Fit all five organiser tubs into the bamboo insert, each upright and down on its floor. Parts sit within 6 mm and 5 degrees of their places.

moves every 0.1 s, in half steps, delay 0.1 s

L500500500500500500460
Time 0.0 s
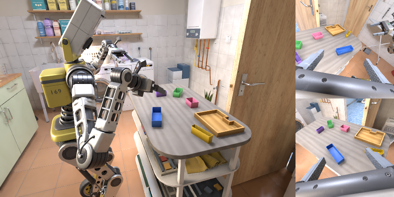C523 R505567424553553566582490443110e450598357 L466549524566549443437493422110e389573587

L506506504500498500460
L515514508503494501460
L531530517506486504460
L552548529507478508464
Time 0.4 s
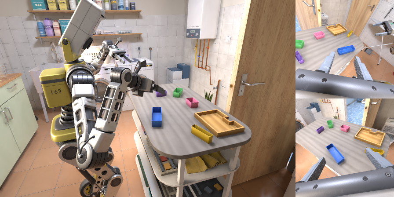C523 R505567424553553566582490443110e450598357 L468551525568550446440494420039e389573587

L568564540508472510500
L579576547510466511500
L584582550511462513500
L587584551511462513500
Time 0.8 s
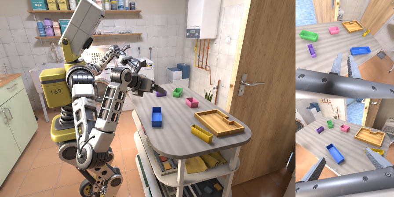C523 R505567424553553566582490443110e450598357 L484566534573559465460495408017e393576586

L587584551510462516500
L585584552508460516500
L583582552507460515500
L582582550506460517500
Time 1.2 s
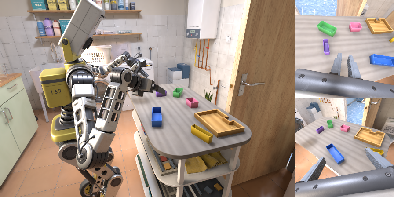C523 R505567424553553566582490443110e450598357 L503585546572569491489498401017e405581581

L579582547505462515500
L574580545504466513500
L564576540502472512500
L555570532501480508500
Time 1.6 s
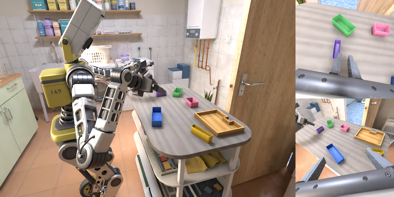C523 R505567424553553566582490443110e450598357 L520603556563577511515502401017e419585573

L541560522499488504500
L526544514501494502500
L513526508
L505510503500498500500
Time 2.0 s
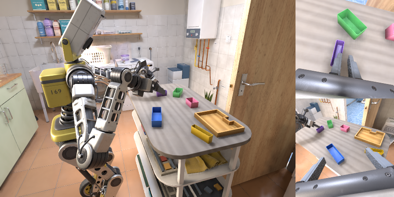C523 R505567424553553566582490443110e450598357 L528615561559579516523503403017e426587567

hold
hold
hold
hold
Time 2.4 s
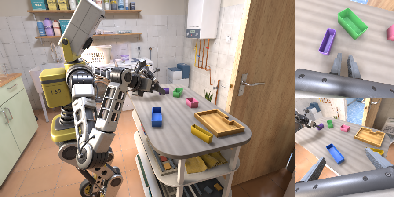C523 R505567424553553566582490443110e450598357 L528615561559579516524502403017e426587567

hold
L501498502
L506494513500502500500
L513488525500504500500
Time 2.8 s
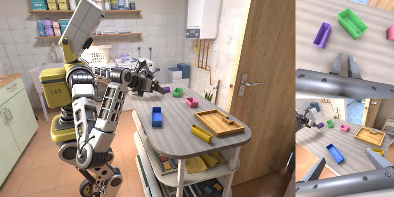C523 R505567424553553566582490443110e450598357 L528615561559579516523502403017e426587567

L524480547500506500500
L534476569500508500500
L536488576500510500500
L534506569500508500500
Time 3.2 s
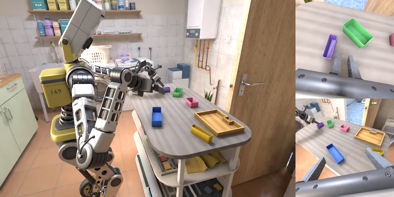C523 R505567424553553566582490443110e450598357 L534611573560579513518502402017e429582567

L525520549
L513522527
L506514511
hold
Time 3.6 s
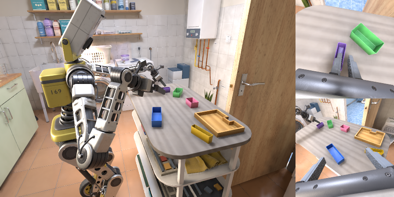C523 R505567424553553566582490443110e450598357 L538615583560579511516502401017e434578565

L500502500
hold
hold
hold
L503510501
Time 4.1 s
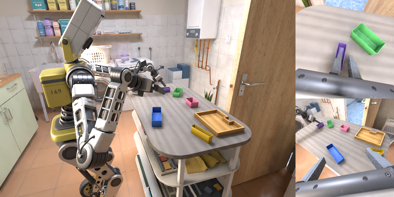C523 R505567424553553566582490443110e450598357 L538615583560579512516502401017e435578564

L506522500
L508528499
L509528501
L509526501
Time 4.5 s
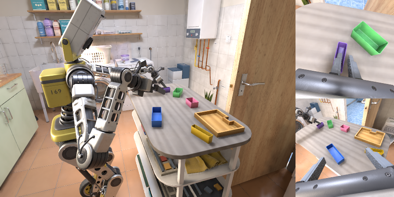C523 R505567424553553566582490443110e450598357 L540619583560579512516502401017e436579563

L506520500
L504512499
L501506502
hold
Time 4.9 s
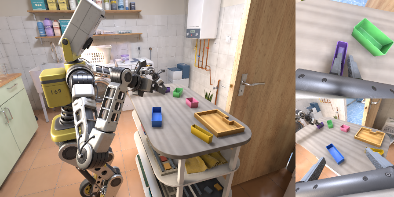C523 R505567424553553566582490443110e450598357 L541623583560579512516502401017e438579561

L500500500
L500500500500500500483
hold
hold
hold
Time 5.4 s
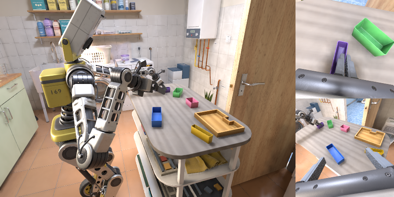C523 R505567424553553566582490443110e450598357 L541624583560579512516502401002e438579560

L500498500
L500486500
L500472500
L500452500
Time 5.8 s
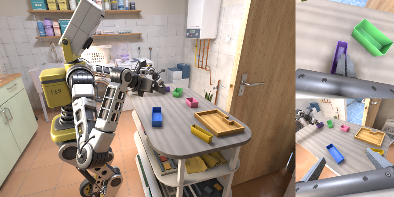C523 R505567424553553566582490443110e450598357 L541622583560579512516502401002e438579561

L500436500
L500430500
L500432500
L500446500
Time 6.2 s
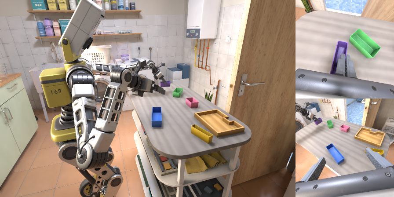C523 R505567424553553566582490443110e450598357 L541608583560579512516502401002e438574563

L500464500
L500484500
L500496500
hold
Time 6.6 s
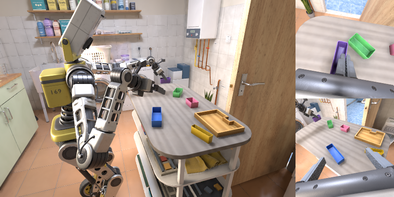C523 R505567424553553566582490443110e450598357 L541601583560579512516502401002e438571564

hold
B500500499
B503500491
B507500477
B512500461
R501500497 L503502497 B517499447
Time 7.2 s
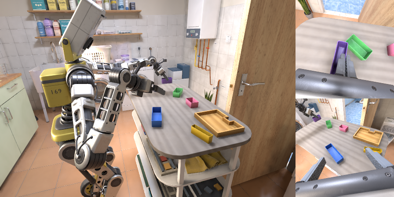C523 R505567421555553565580490441110e448598356 L546601579561579510513502401002e443571563

L503500497 B520499438
R501502497 L503500497 B521499434
B520499435
B519499440
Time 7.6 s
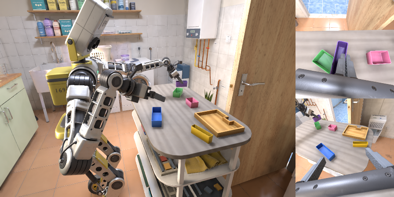C523 R504567404566553554568490427110e436598351 L574601552561579498494502400002e469570555

L500498500499502498500 B516499448
B512499461
L497500503 B507499477
R499498503 B502500490
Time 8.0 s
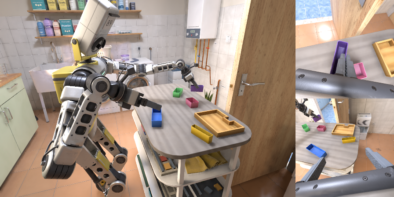C523 R501567390573553543555490417110e425598349 L593601524560579488478502403002e490571545

R501498504 L497500505500498500500 B500500492
B500500484
R499502498 L501500497 B500500471
B500500459
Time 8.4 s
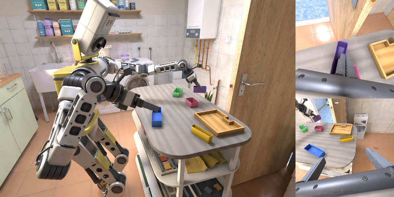C523 R499567387575553539552490415110e421598348 L596601518560579486475502403002e494571542

B500500450
L499500498 B500500442
R499500498 B500500435
L499500498 B500500430
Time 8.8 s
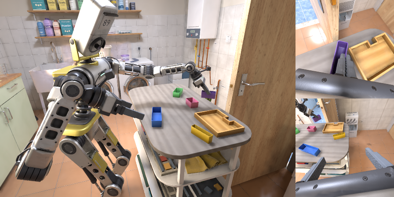C523 R486567375580553528539490408110e404598348 L602601489557579477460502408002e505571529

B500500427
B500500424
L500498500 B500500424
L499498498500502500500 B500500425
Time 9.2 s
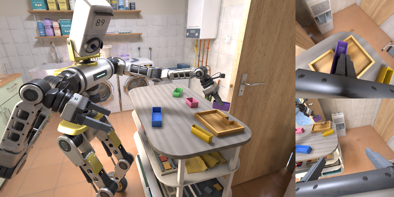C523 R464567360584553509517490402110e378598353 L603602446551579465441502419002e517571506

B500500428
B500500433
L501500502 B500500439
B500500447
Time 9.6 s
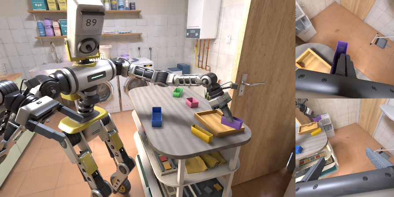C523 R440567351584553490495490401110e355598364 L594601404541579455424502435002e524571482

L501500502 B500500456
B500500466
R503500501 L501500502 B500500477
L501500504 B500500488
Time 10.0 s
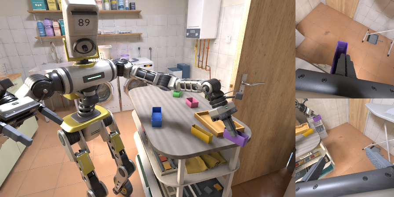C523 R424567349582553478481490402110e341598373 L584601379534579449415503447002e526571466

hold
L503500501
hold
L500498500500498500500
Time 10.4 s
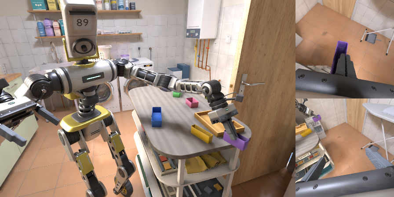C523 R422567349582553477479490403110e339598374 L583601376533579448414502448002e526571464

hold
L500500500
hold
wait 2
L503500516500502500500
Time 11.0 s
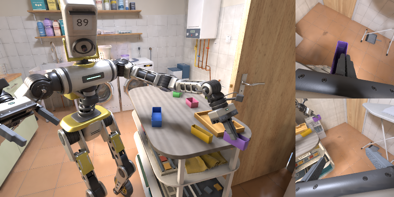C523 R422567349581553477479490403110e339598374 L583601376534579449415502448002e526571464

L510500537500504500500
L521500569500506500500
L528500596500510500500
L532502614500512500500
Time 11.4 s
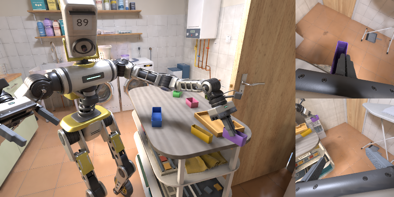C523 R422567349581553477479490403110e339598374 L585601384533579448414503450002e529573472

L532500620500512500500
L533500622501512502500
L535500621501514502500
L535502621500514500500
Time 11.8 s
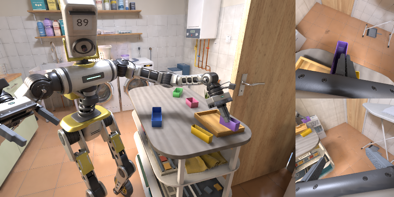C523 R422567349582553477479490403110e339598374 L592601411528579445409503458002e532575494

L535502621500512500500
L535500621500512500500
L534502619500512500500
L532512614500510500500
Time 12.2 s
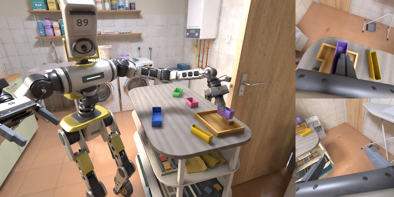C523 R422567349582553477479490403110e339598374 L600601438522579442406502467002e530573511

L528522602500508500500
L524534583500508500500
L517542564
L512540540502502499500
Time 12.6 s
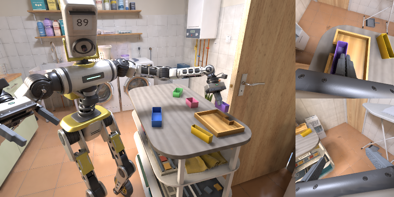C523 R422567349582553477479490403110e339598374 L606606461518578441403502474002e529572518

L508532525
L504520511
L502510506
L501504502
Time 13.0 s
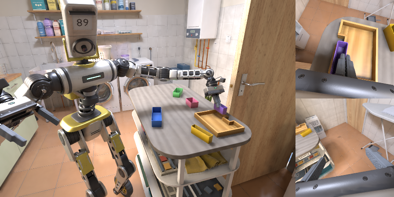C523 R422567349581553477479490403110e339598374 L607613467517579441403503475002e528573518

hold
hold
hold
L499506498
L499512498
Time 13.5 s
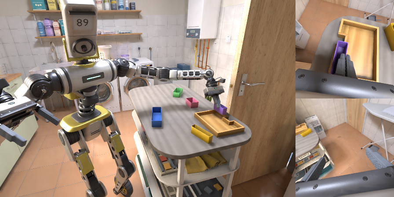C523 R422567349581553477479490403110e339598374 L608614467517579441403503475002e528573518

L500518500
L501522502
L501524502
L503522501
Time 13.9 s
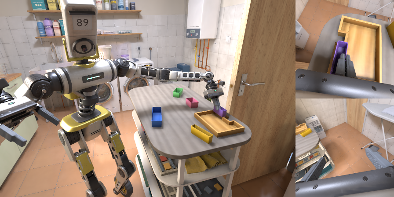C523 R422567349581553477479490403110e339598374 L608618467517579441403503475002e528574517

L502520499
L502516499
L502510499
hold
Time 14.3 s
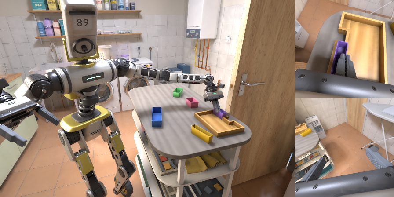C523 R422567349581553477479490403110e339598374 L608622467517579441403502475002e528576516

hold
hold
L501502502500500500514
hold
hold
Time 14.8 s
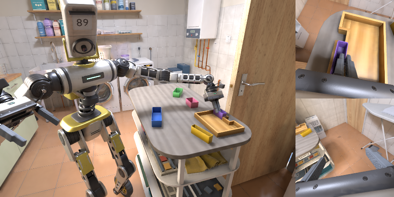C523 R422567349581553477479490403110e339598374 L608622467517579441403502475016e528576515

hold
L499492498
L500478500
L499456498
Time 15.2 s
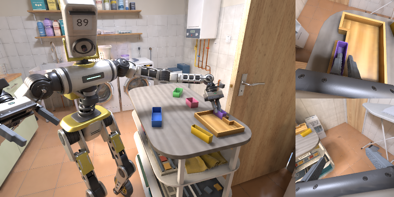C523 R422567349581553477479490403110e339598374 L608621467517579441403502475016e528576515

L496432493
L480430477503496501500
L459446455505488503500
L439470432506484504500e489504529
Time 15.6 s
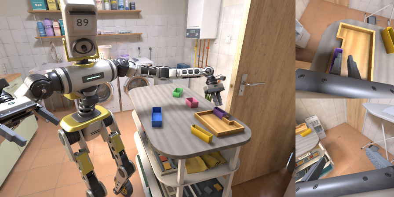C523 R422567349581553477479490403110e339598374 L605608464519580443404502472016e528572519

L426490419506484506500
L423502414507482508500
L423504414507482508500
L423506416506482506500
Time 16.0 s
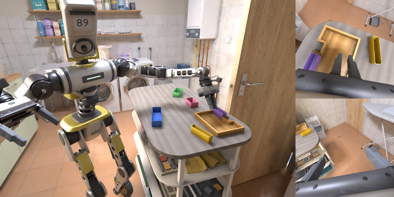C523 R422567349581553477479490403110e339598374 L589606446522584450408500460016e526573523

L426510419504482507500
L433520427504486507500
L444532439504490505500
L457536455503492503500
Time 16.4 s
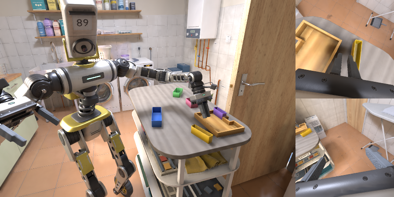C523 R422567349581553477479490403110e339598374 L574609429524587457414498449016e528576516

L474532473501496502500
L489522487
hold
hold
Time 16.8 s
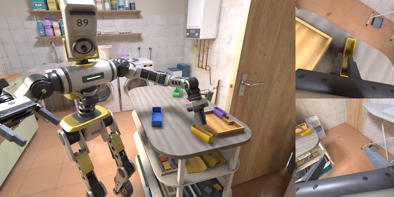C523 R422567349581553477479490403110e339598374 L569615423524587458415498447016e528580512

hold
L501512497
L503524495
L504530492
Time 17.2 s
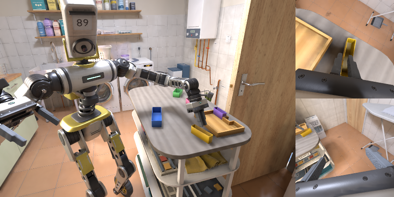C523 R422567349581553477479490403110e339598374 L569617423524587458415498447016e527580512

L504528492
L504524492
L504520494
L501514497
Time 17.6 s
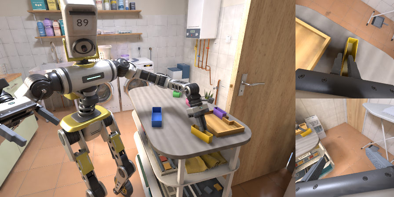C523 R422567349581553477479490403110e339598374 L570623421524587458415498447016e527583510

L500506500500500500484
L500502500
hold
hold
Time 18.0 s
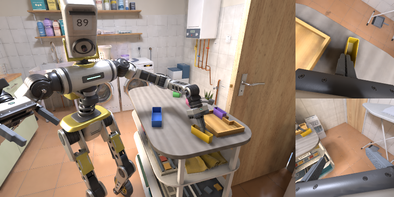C523 R422567349581553477479490403110e339598374 L570624421524587458415498447002e527583510

L500498500
L500486500
L501466502500498500500
L505440509500492500500
L509422520500484500500
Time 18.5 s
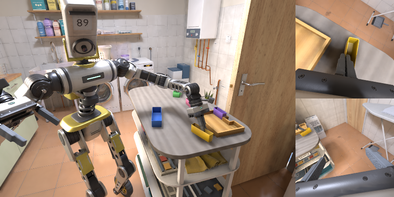C523 R422567349581553477479490403110e339598374 L570621421524587458415498447002e527582510

L518428540500470500500
L527444561500456500500
L532466571500448500500
L534484575500446500500
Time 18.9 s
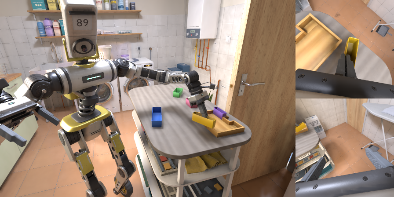C523 R422567349581553477479490403110e339598374 L574606430533587464429498429002e528576514

L532494576500444500500
L530496576500444500500
L531498578501446502500
L531496578501446502500
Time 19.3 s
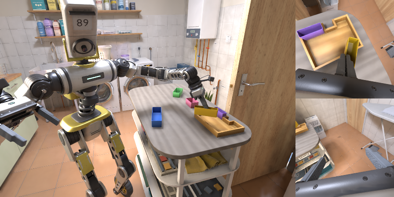C523 R422567349581553477479490403110e339598374 L581603447545587481465497406002e527573521

L531500578502444499500
L528506577502446499500
L525512568500456500500
L521518556500466500500
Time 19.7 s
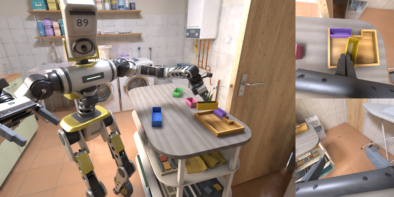C523 R422567349581553477479490403110e339598374 L587603465548588501506498400002e526571525

L513520540500480500500
L508518525500490500500
L504512513
L502510506500498500500
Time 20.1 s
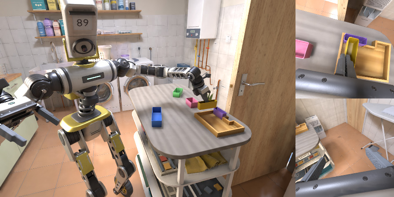C523 R422567349581553477479490403110e339598374 L591607474547588509524497403002e525571528

hold
hold
L500500500
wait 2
L500504500
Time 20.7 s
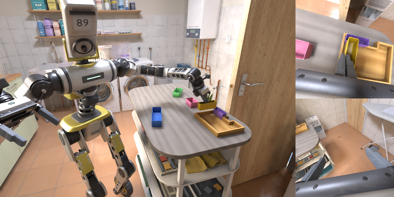C523 R422567349581553477479490403110e339598374 L591609475547588510525497403002e524571528

L498508501
L498514501
L500520500
L504526501
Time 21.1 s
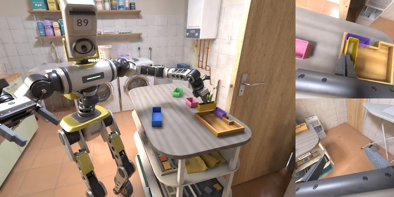C523 R422567349581553477479490403110e339598374 L591611475547587510525497403002e524571528

L506526500
L504524501
L500524500
L498526501
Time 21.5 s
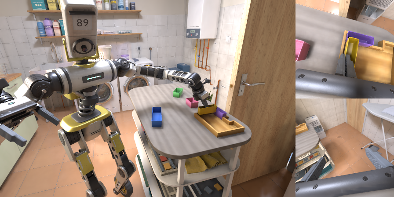C523 R422567349581553477479490403110e339598374 L592617475547588510525497403002e524573528

L497524503
L497520503
L499516503
hold
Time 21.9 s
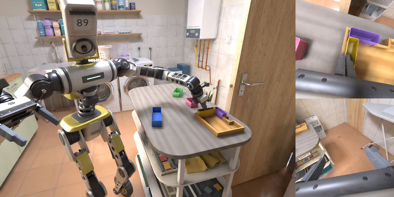C523 R422567349581553477479490403110e339598374 L591622476547588510525497403002e523574529

L500502500
hold
hold
L500502500500500500514
hold
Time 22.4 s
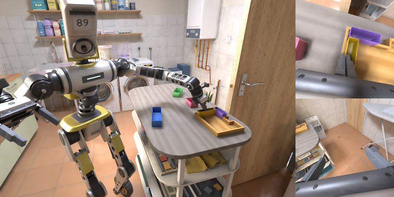C523 R422567349581553477479490403110e339598374 L591622476548587510525497403004e523574529

hold
hold
L500492500
L500476500
L499454503500500500508
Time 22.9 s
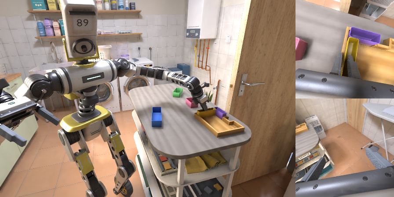C523 R422567349581553477479490403110e339598374 L591621476547587510525497403016e523574529

L496432508500502500500
L489430531502508499500
L476446565501516497500
L466470587503522495500
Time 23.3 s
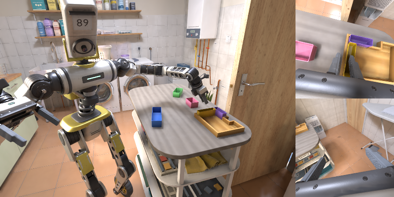C523 R422567348581553477479490403110e339598374 L589608481548587508520498402024e522569533

L461488591503526495500
L459498592501526497500e421356560
L458500601501526497500
L458500607501526496500
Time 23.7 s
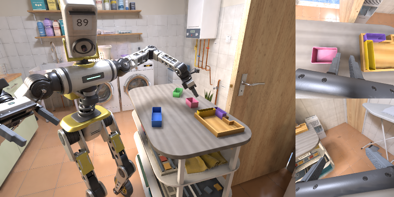C523 R422567348582553477479490403110e339598374 L580605501552585500501499400024e508539550

L457500610501528496500
L457498605501528496500e417444517
L462500595502524493500e427472520
L465502585503522495500e430506530
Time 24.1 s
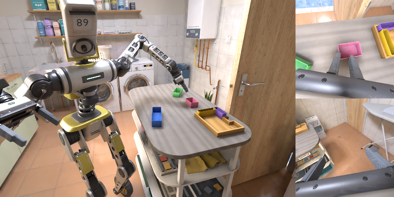C523 R422567349582553477479490403110e339598374 L570605525554583490481500402024e488521556

L466504587501522497500e423538541
L463508591501524496500e414564546
L463518584501522496492e425578540
L468532574501518497500
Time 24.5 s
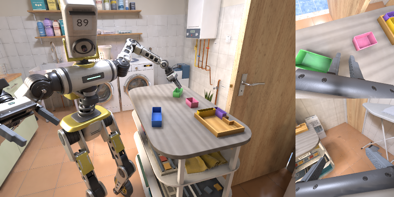C523 R422567349582553477479490403110e339598374 L562607544555581481465502406024e470528564

L476538554502514499500
L484534535
L491522518
hold
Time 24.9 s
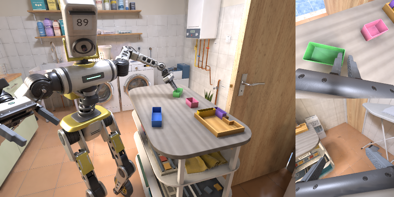C523 R422567349582553477479490403110e339598374 L557614555554581477458502409016e462541568

L500500500500500500500
hold
hold
L504512499500500500508
L505524496
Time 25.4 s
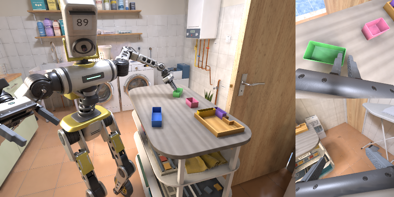C523 R422567349581553477479490403110e339598374 L557615555554581477458502409016e461541568

L507528496
L507528496
L507526496
L508522497
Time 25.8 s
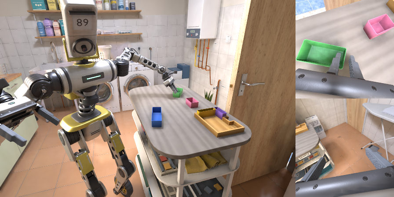C523 R422567349581553477479490403110e339598374 L559621554554581477458502409024e465543568

L504514499
L502506499500502500476
L500500500
hold
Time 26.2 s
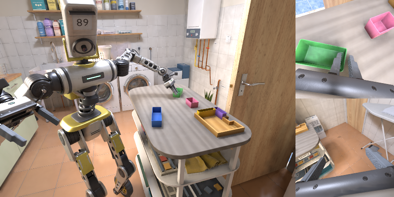C523 R422567349581553477479490403110e339598374 L560624554554581476457502410005e466545568

hold
L500496500
L500484500
L499464498
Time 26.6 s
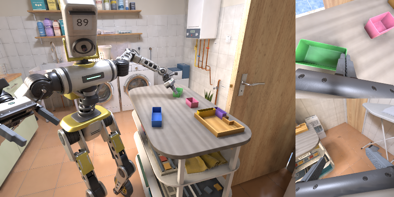C523 R422567349581553477479490403110e339598374 L560623554554581476457502410002e466545568

L503438491500498500500
L511420477500494500500e491452492
L523428448500490500500
L535446421502486499500
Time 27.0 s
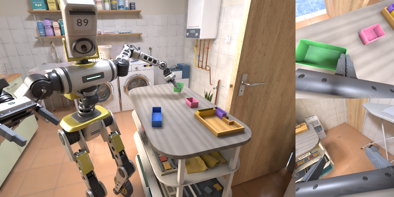C523 R422567349581553477479490403110e339598374 L561609550555581478460502408002e465538567

L541472408502484499500
L538492407499484498500e580434454
L536500408497484499500e576460457
L536500408498482501500e568502475
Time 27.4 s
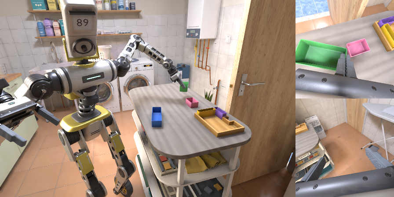C523 R422567349581553477479490403110e339598374 L570604530557581485471503404002e479521559

L538500407498482501500
L545496401499480498500
L548496391499478498500
L548496387499478498500
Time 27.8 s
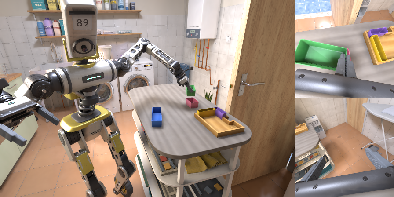C523 R422567349581553477479490403110e339598374 L579603508558581493484503401002e495527555

L546496387499480498500
L547496389499480498500
L546498392500480500500e583642402
L545498390500480500500e572618376
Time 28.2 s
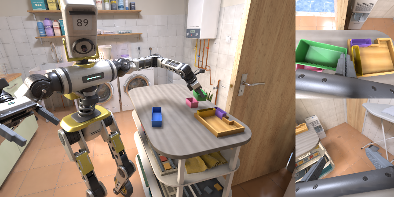C523 R422567349581553477479490403110e339598374 L590603483559581502501502400002e515554545

L545496383500480500500e562584357
L543500384500480500500
L543502389501482497500
L536512401501484497500
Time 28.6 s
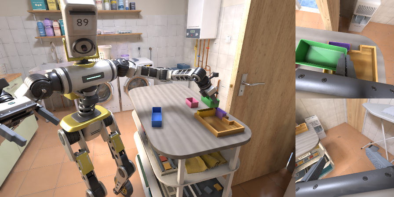C523 R422567349581553477479490403110e339598374 L600602459558581511516502401002e529573515

L531520416500488500500e511490395
L523524444500494500500e506484430
L514522468499498498500e502492461
L508520485e502494482
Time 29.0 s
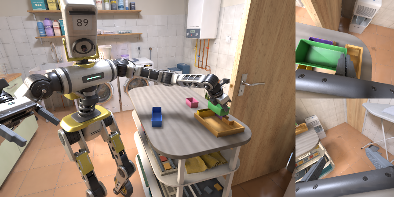C523 R422567348581553477479490403110e339598374 L606606443557581517525503403002e532573491

L504512492500500500500e502492493
L501506497e501496497
Le501498502
hold
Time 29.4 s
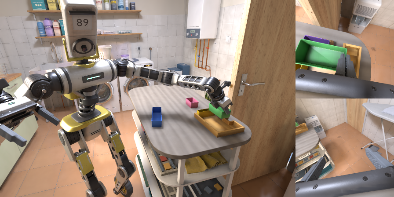C523 R422567349581553477479490403110e339598374 L607608441557581517525503403002e532572489

hold
L500502500
L501508502
L501516502
L501520502
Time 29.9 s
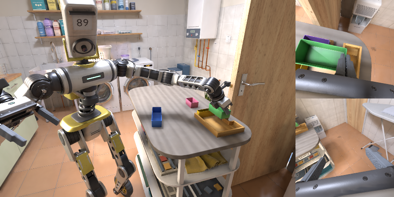C523 R422567349581553477479490403110e339598374 L607609441557581516525502403002e532572489

L499524503
L499526504
L501526504
L501526502
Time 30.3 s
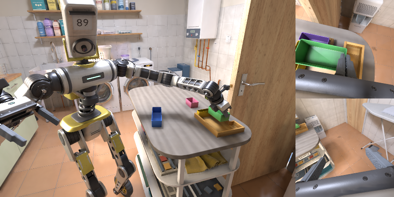C523 R422567349581553477479490403110e339598374 L607614442557581516525502403002e532574490

L500524500
L504522501
L504520501
L503516501
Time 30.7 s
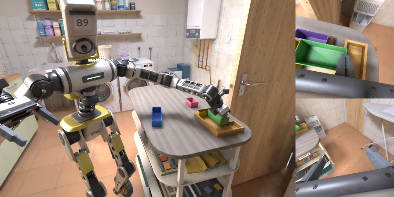C523 R422567349581553477479490403110e339598374 L608620442557581517525502403002e531576489

L500508500
L500502500
L500502500
hold
L500502500500500500514
hold
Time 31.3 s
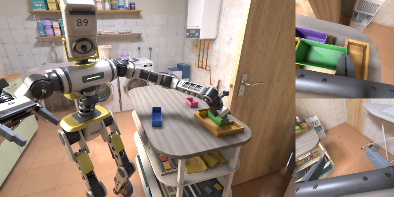C523 R422567349581553477479490403110e339598374 L608622442557581517525502403002e531576489

hold
hold
L500496500
L500482500
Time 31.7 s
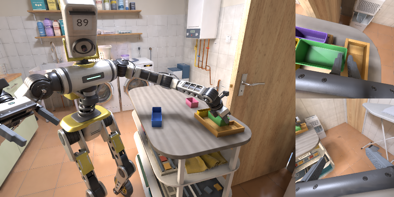C523 R422567349581553477479490403110e339598374 L608622442557581517525503403016e531576489

L501464502500500500508
L496440508
L492424522
L478438554
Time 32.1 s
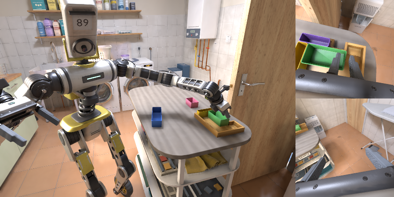C523 R422567349581553477479490403110e339598374 L608612444557581516525502403024e532574491

L462464589500502500500
L454488608
L452500615500502500500
L450504616
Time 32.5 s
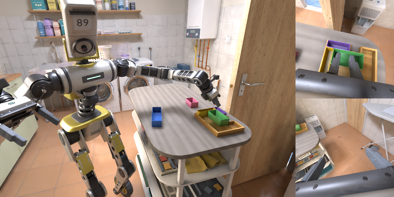C523 R422567349582553477479490403110e339598374 L599605463558580516523502403024e531570512

L450506616501502502500
L452508613
L454514606500502500492
L458526594
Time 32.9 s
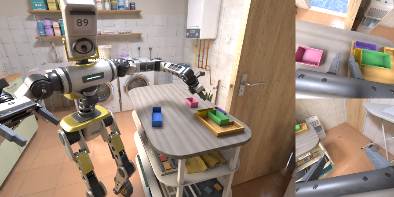C523 R422567349582553477479490403110e339598374 L588606488558580515522502402022e520560539

L465536577
L477536552
L489530529
L496518512
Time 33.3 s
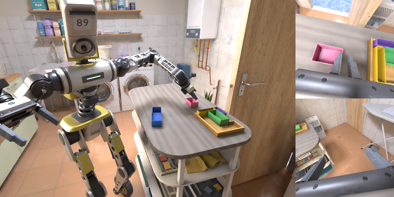C523 R422567349582553477479490403110e339598374 L582613503558580515521502402016e510546550

hold
hold
L500500500
L501502502500500500508
L503512501
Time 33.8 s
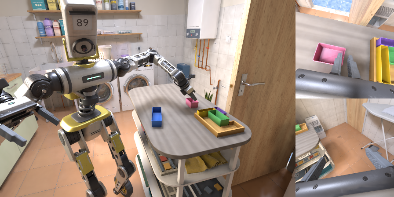C523 R422567349581553477479490403110e339598374 L581615504558580515521502402016e509546550

L505522503
L507528502
L509530501
L508526504
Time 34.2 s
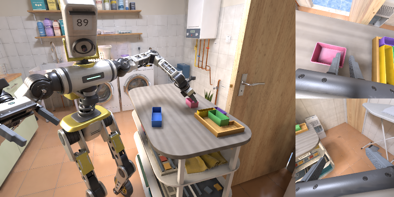C523 R422567349581553477479490403110e339598374 L582619504558580515521502402024e510547549

L505522503
L504512501
L502504499500500500476
hold
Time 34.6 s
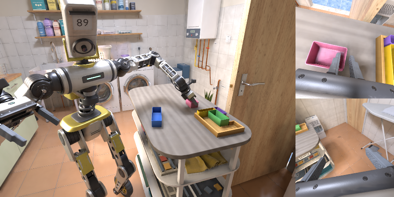C523 R422567349581553477479490403110e339598374 L584624505558580515522502402024e512549548

hold
L500500500
L500498500
L500484500
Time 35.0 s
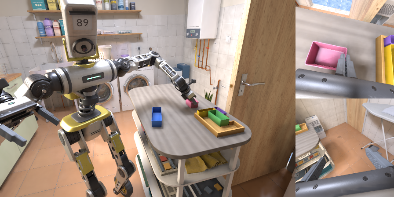C523 R422567349581553477479490403110e339598374 L584624505558580515521502402002e512549548

L501464497500502500500
L503438491500508500500
L508422474500516500500
L514428447500530500500
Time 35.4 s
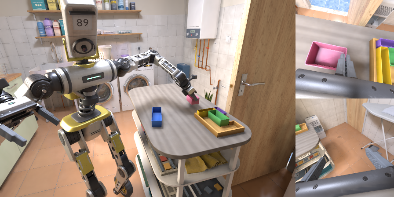C523 R422567349581553477479490403110e339598374 L584614503559580512517502401002e510547550

L521448423500546500500
L527470411500554500500
L525486405500558500500
L523494406500558500500
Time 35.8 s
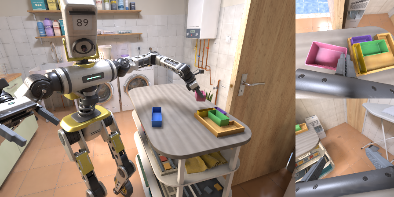C523 R422567349581553477479490403110e339598374 L589604486559581491482502402002e512549548

L521496406500558500500
L521498406499558498500
L521496406499558498500e535538448
L519496407500558500500e536538437
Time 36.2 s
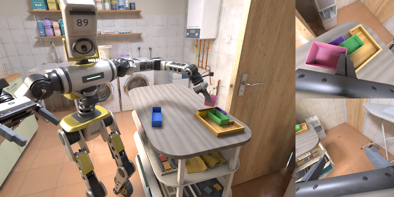C523 R422567349581553477479490403110e339598374 L594603465549580466441502419002e519559540

L520496409501558497500
L518502409501556497500
L519504411499554498500
L516510421500548500500
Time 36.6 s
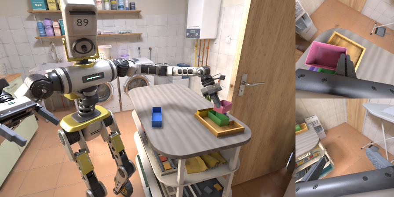C523 R422567349581553477479490403110e339598374 L598603444530580449413502451002e528568523

L514518436501536497500
L509522457501522497500
L506520475500512500500
L504514486
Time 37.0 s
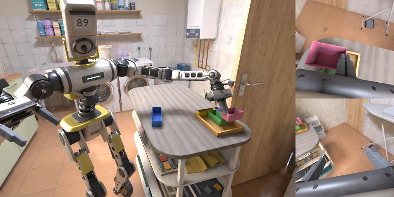C523 R422567349581553477479490403110e339598374 L601607432517580443404502474002e532570504

L502510493
L501506497499500498500
hold
hold
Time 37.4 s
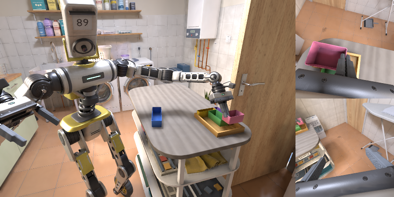C523 R422567349581553477479490403110e339598374 L601609430517580443403502475002e532571501

hold
L500504500
L500510500
L500516500
L500520500
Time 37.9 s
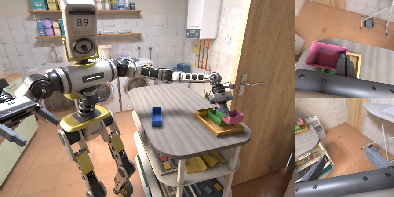C523 R422567349581553477479490403110e339598374 L601610430517580442403502475002e532571501

L501524502
L501526504
L501526502
L500524500
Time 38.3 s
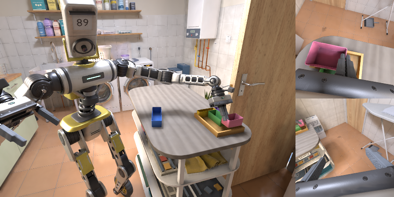C523 R422567349581553477479490403110e339598374 L601615430517580442403502475002e532573501

L501524502
L503524501
L503520501
L503516501
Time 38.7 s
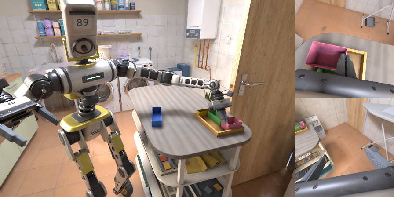C523 R422567349581553477479490403110e339598374 L602620431517580442403502475002e531575500

hold
hold
hold
L500504500502500499514
hold
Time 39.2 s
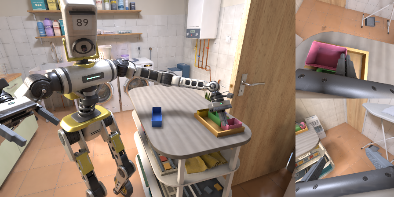C523 R422567349582553477479490403110e339598374 L602622431517580442403502475002e531576500

hold
hold
L500490500
L502476499
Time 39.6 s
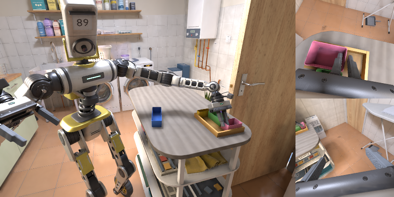C523 R422567349581553477479490403110e339598374 L602623431517580443403503475016e531576500

L499456503
L493432504
L480420509
L459422516
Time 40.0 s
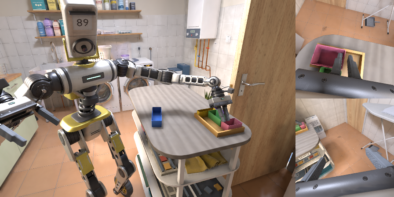C523 R422567349581553477479490403110e339598374 L601613431517580443403503475016e532573502

L454440520
L463462517
L477482508
L491494503
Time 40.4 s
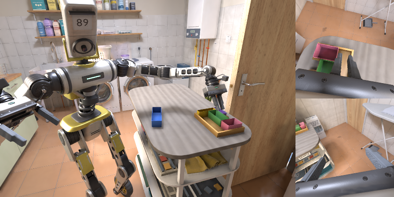C523 R422567349582553477479490403110e339598374 L593599435518580443403503475016e531569513

hold
hold
B500500501
B500500509
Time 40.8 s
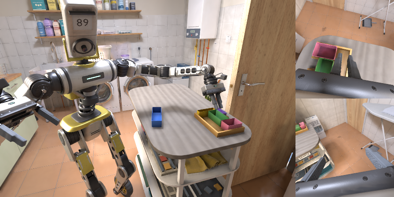C523 R422567349581553477479490403110e339598374 L592599435517580443403503475016e530568515

B500500523
L501500502 B500500539
R503500501 L501500504 B500500553
B500500562
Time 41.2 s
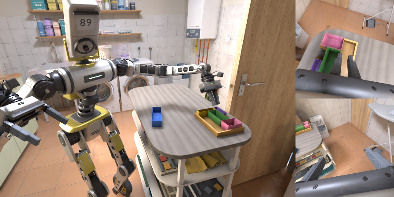C523 R432567350583553484488490401110e346598369 L593599451522580445406503467016e527568522

L501500502 B500500566
B500500565
R500500500 B500500561
B500500552
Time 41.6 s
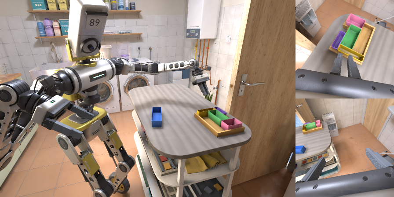C523 R455567356585553501508490401110e365598358 L592599488533580450414503448016e513568544

B500500539
L499500498 B500500523
R497500499
L501500496
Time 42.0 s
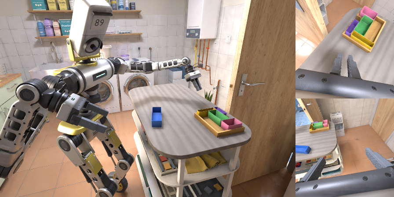C523 R465567361584553510518490402110e379598353 L589599506538580454420503440016e502568556

hold
hold
hold
L488502496500504500508
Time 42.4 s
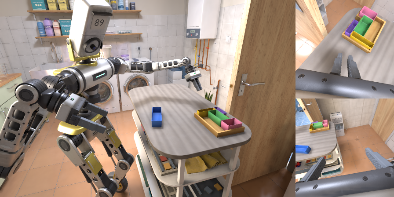C523 R465567361584553509517490402110e379598353 L589599505537580454420503440016e502568555

L471502489500508500500
L446504478500514500500
L424508469501520502500
L404510460501524502500
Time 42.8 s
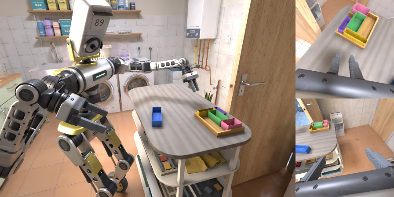C523 R465567361584553510518490402110e379598353 L580599502534581451415503447024e499568559

L392510454501528502500
L387510454501530502500
L385510454503530501500
L385510454503530501500
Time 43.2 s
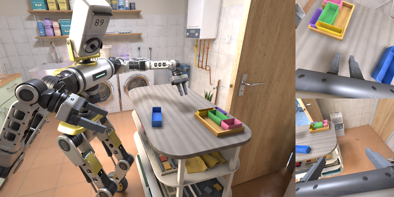C523 R465567361584553510518490402110e379598353 L556602492522581446406503466024e491566567

L385512454501530502500
L387512454501530502500
L388512455501530502500
L393514458501528502500
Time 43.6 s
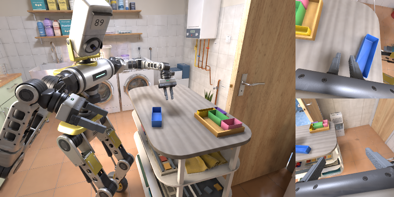C523 R465567361584553510517490402110e379598353 L531604481509582444401503488024e486564571

L401520462501526502500
L413532466500520500500
L430538473500514500500
L454536482501508502500
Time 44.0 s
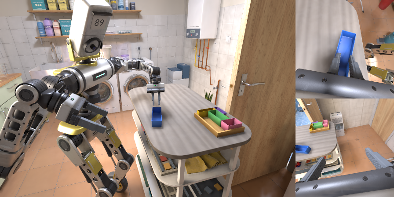C523 R465567361584553510517490402110e379598353 L510610473500583444400503505024e485565572

L475528489500504500500
L490516495500502500500
hold
hold
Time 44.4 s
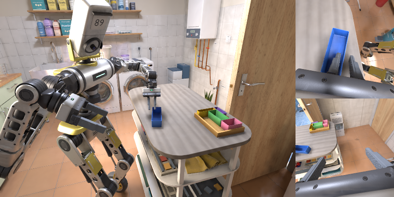C523 R465567361584553510517490402110e379598353 L505615471498583444400502508024e485568571

hold
L501512497
L500524494
L499528492
L499528492
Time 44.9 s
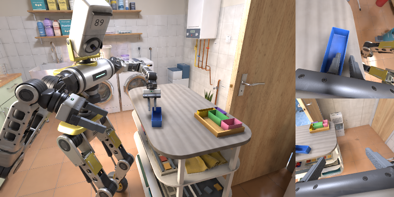C523 R465567361584553510517490402110e379598353 L505618470498583444400502508024e486569570

L500526494
L500522494
L499514496
L499506498500500500476
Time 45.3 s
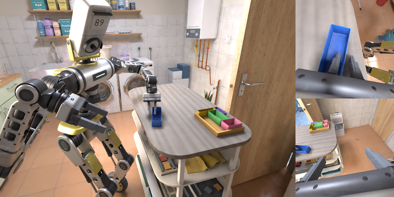C523 R465567361584553510517490402110e379598353 L505623469497583444400502508024e487573569

hold
hold
hold
L500496500
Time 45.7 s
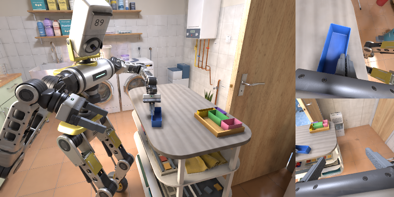C523 R465567361584553510517490402110e379598353 L505624468497583444400502508002e487573568

L500482500
L502464499
L511440496500498500500
L525422492500496500500
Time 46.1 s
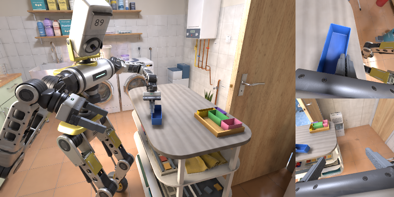C523 R465567361584553510517490402110e379598353 L506618468497583444400502508002e487572569

L552426480500494500500e535496473
L583444470500490500500
L605470460500486500500
L616488457499484498500
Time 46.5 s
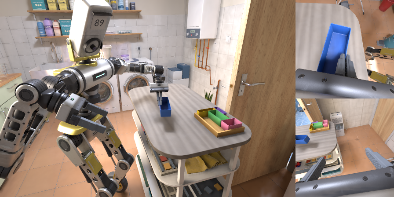C523 R465567361584553509517490402110e379598353 L520604463501583444400502501002e494571563

L621496457499484498500
L621496457499484498500
L621496457499484498500
L621498457499484498500
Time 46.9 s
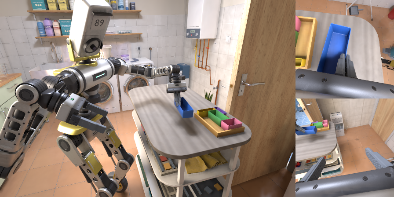C523 R465567361584553509517490402110e379598353 L546603454507583444401502490002e506576547

L619500458501484497500
L616502461501486497500
L602512466499488498500
L583522472499490498500
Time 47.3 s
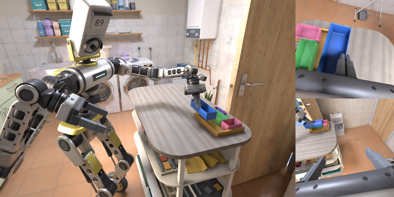C523 R465567361584553509517490402110e379598353 L572602445512583445402501480002e514574527

L557526483501492497500
L535524490
L520518496
L510510499
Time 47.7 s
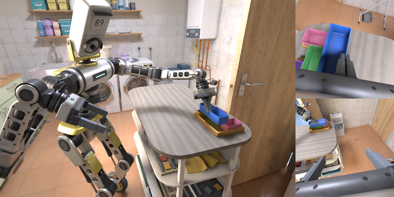C523 R465567361584553509517490402110e379598353 L582607441515583446403502476002e517572514

L504506501
L500502500
hold
hold
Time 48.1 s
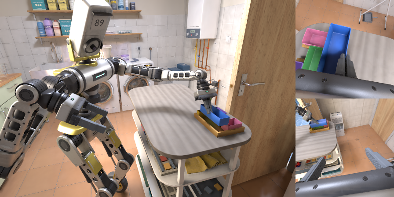C523 R465567361584553510517490402110e379598353 L583608441516583446403502475002e517572513

L500506500
L500510500499498498500
L500516500
L501520502500500500500
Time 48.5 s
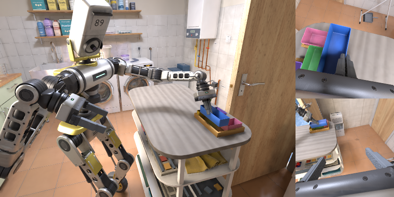C523 R465567361584553510517490402110e379598353 L583610441517583446403503475002e517573513

L504524505
L504526507
L503526503
L500524500
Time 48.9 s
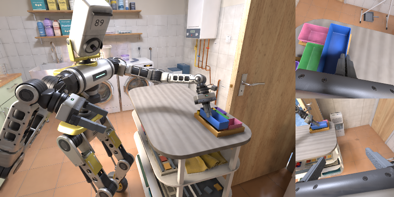C523 R465567361584553510517490402110e379598353 L584615442516583446403503475002e516575513

L500524500
L499524498
L497522499
L499516498
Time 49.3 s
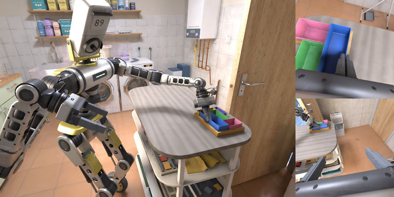C523 R465567361584553510517490402110e379598353 L584621442516583446403503475002e515577512

L500508500
hold
hold
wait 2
L501502502500500500514
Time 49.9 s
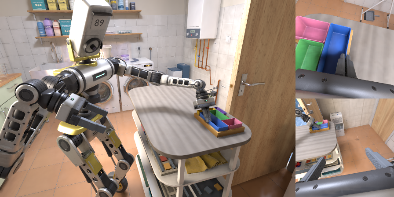C523 R465567361584553510517490402110e379598353 L584622441516583446403503475002e515578512

hold
hold
hold
L499490498
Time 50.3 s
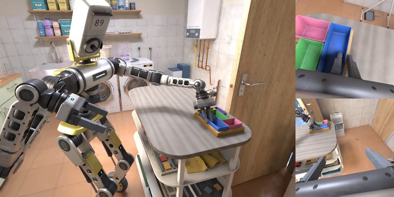C523 R465567361584553510517490402110e379598353 L584623442516583446403503475016e515578512

L499474498
L496450501500500500540
L489426506500500500540
L467416515500500500540
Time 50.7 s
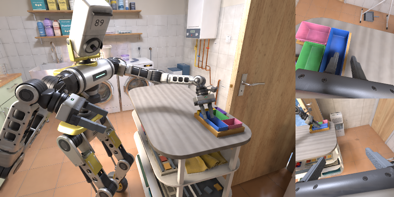C523 R465567361584553510518490402110e379598353 L583614442516583446403503475048e516576513

L436420530500500500540
L417430541501500502537
L413438542
L425452534
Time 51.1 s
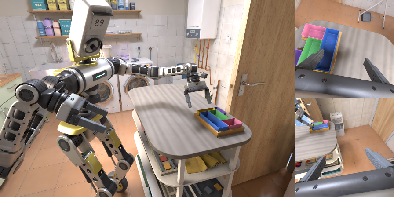C523 R465567361584553510518490402110e379598353 L569598449517583447403503474110e514572528

L447468524
L471484514
hold
L497500499
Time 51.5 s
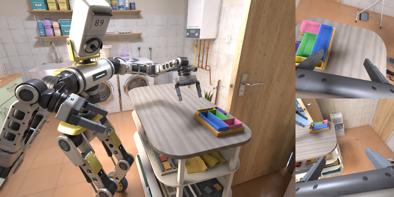C523 R465567361584553510518490402110e379598353 L559591453516583447403503475110e511570538

hold
hold
hold
hold
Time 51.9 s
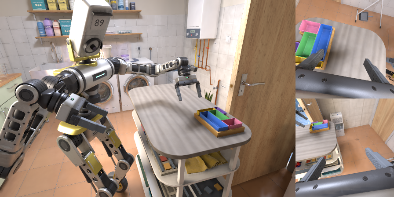C523 R465567361584553510517490402110e379598353 L559591453516583447403502475110e511570538

hold
hold
hold
hold
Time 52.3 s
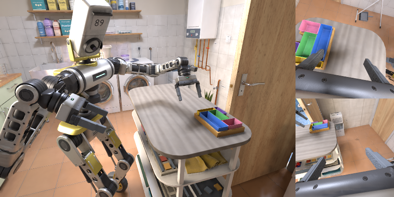C523 R465567361584553510517490402110e379598353 L559591453516583446403502475110e511570538

done
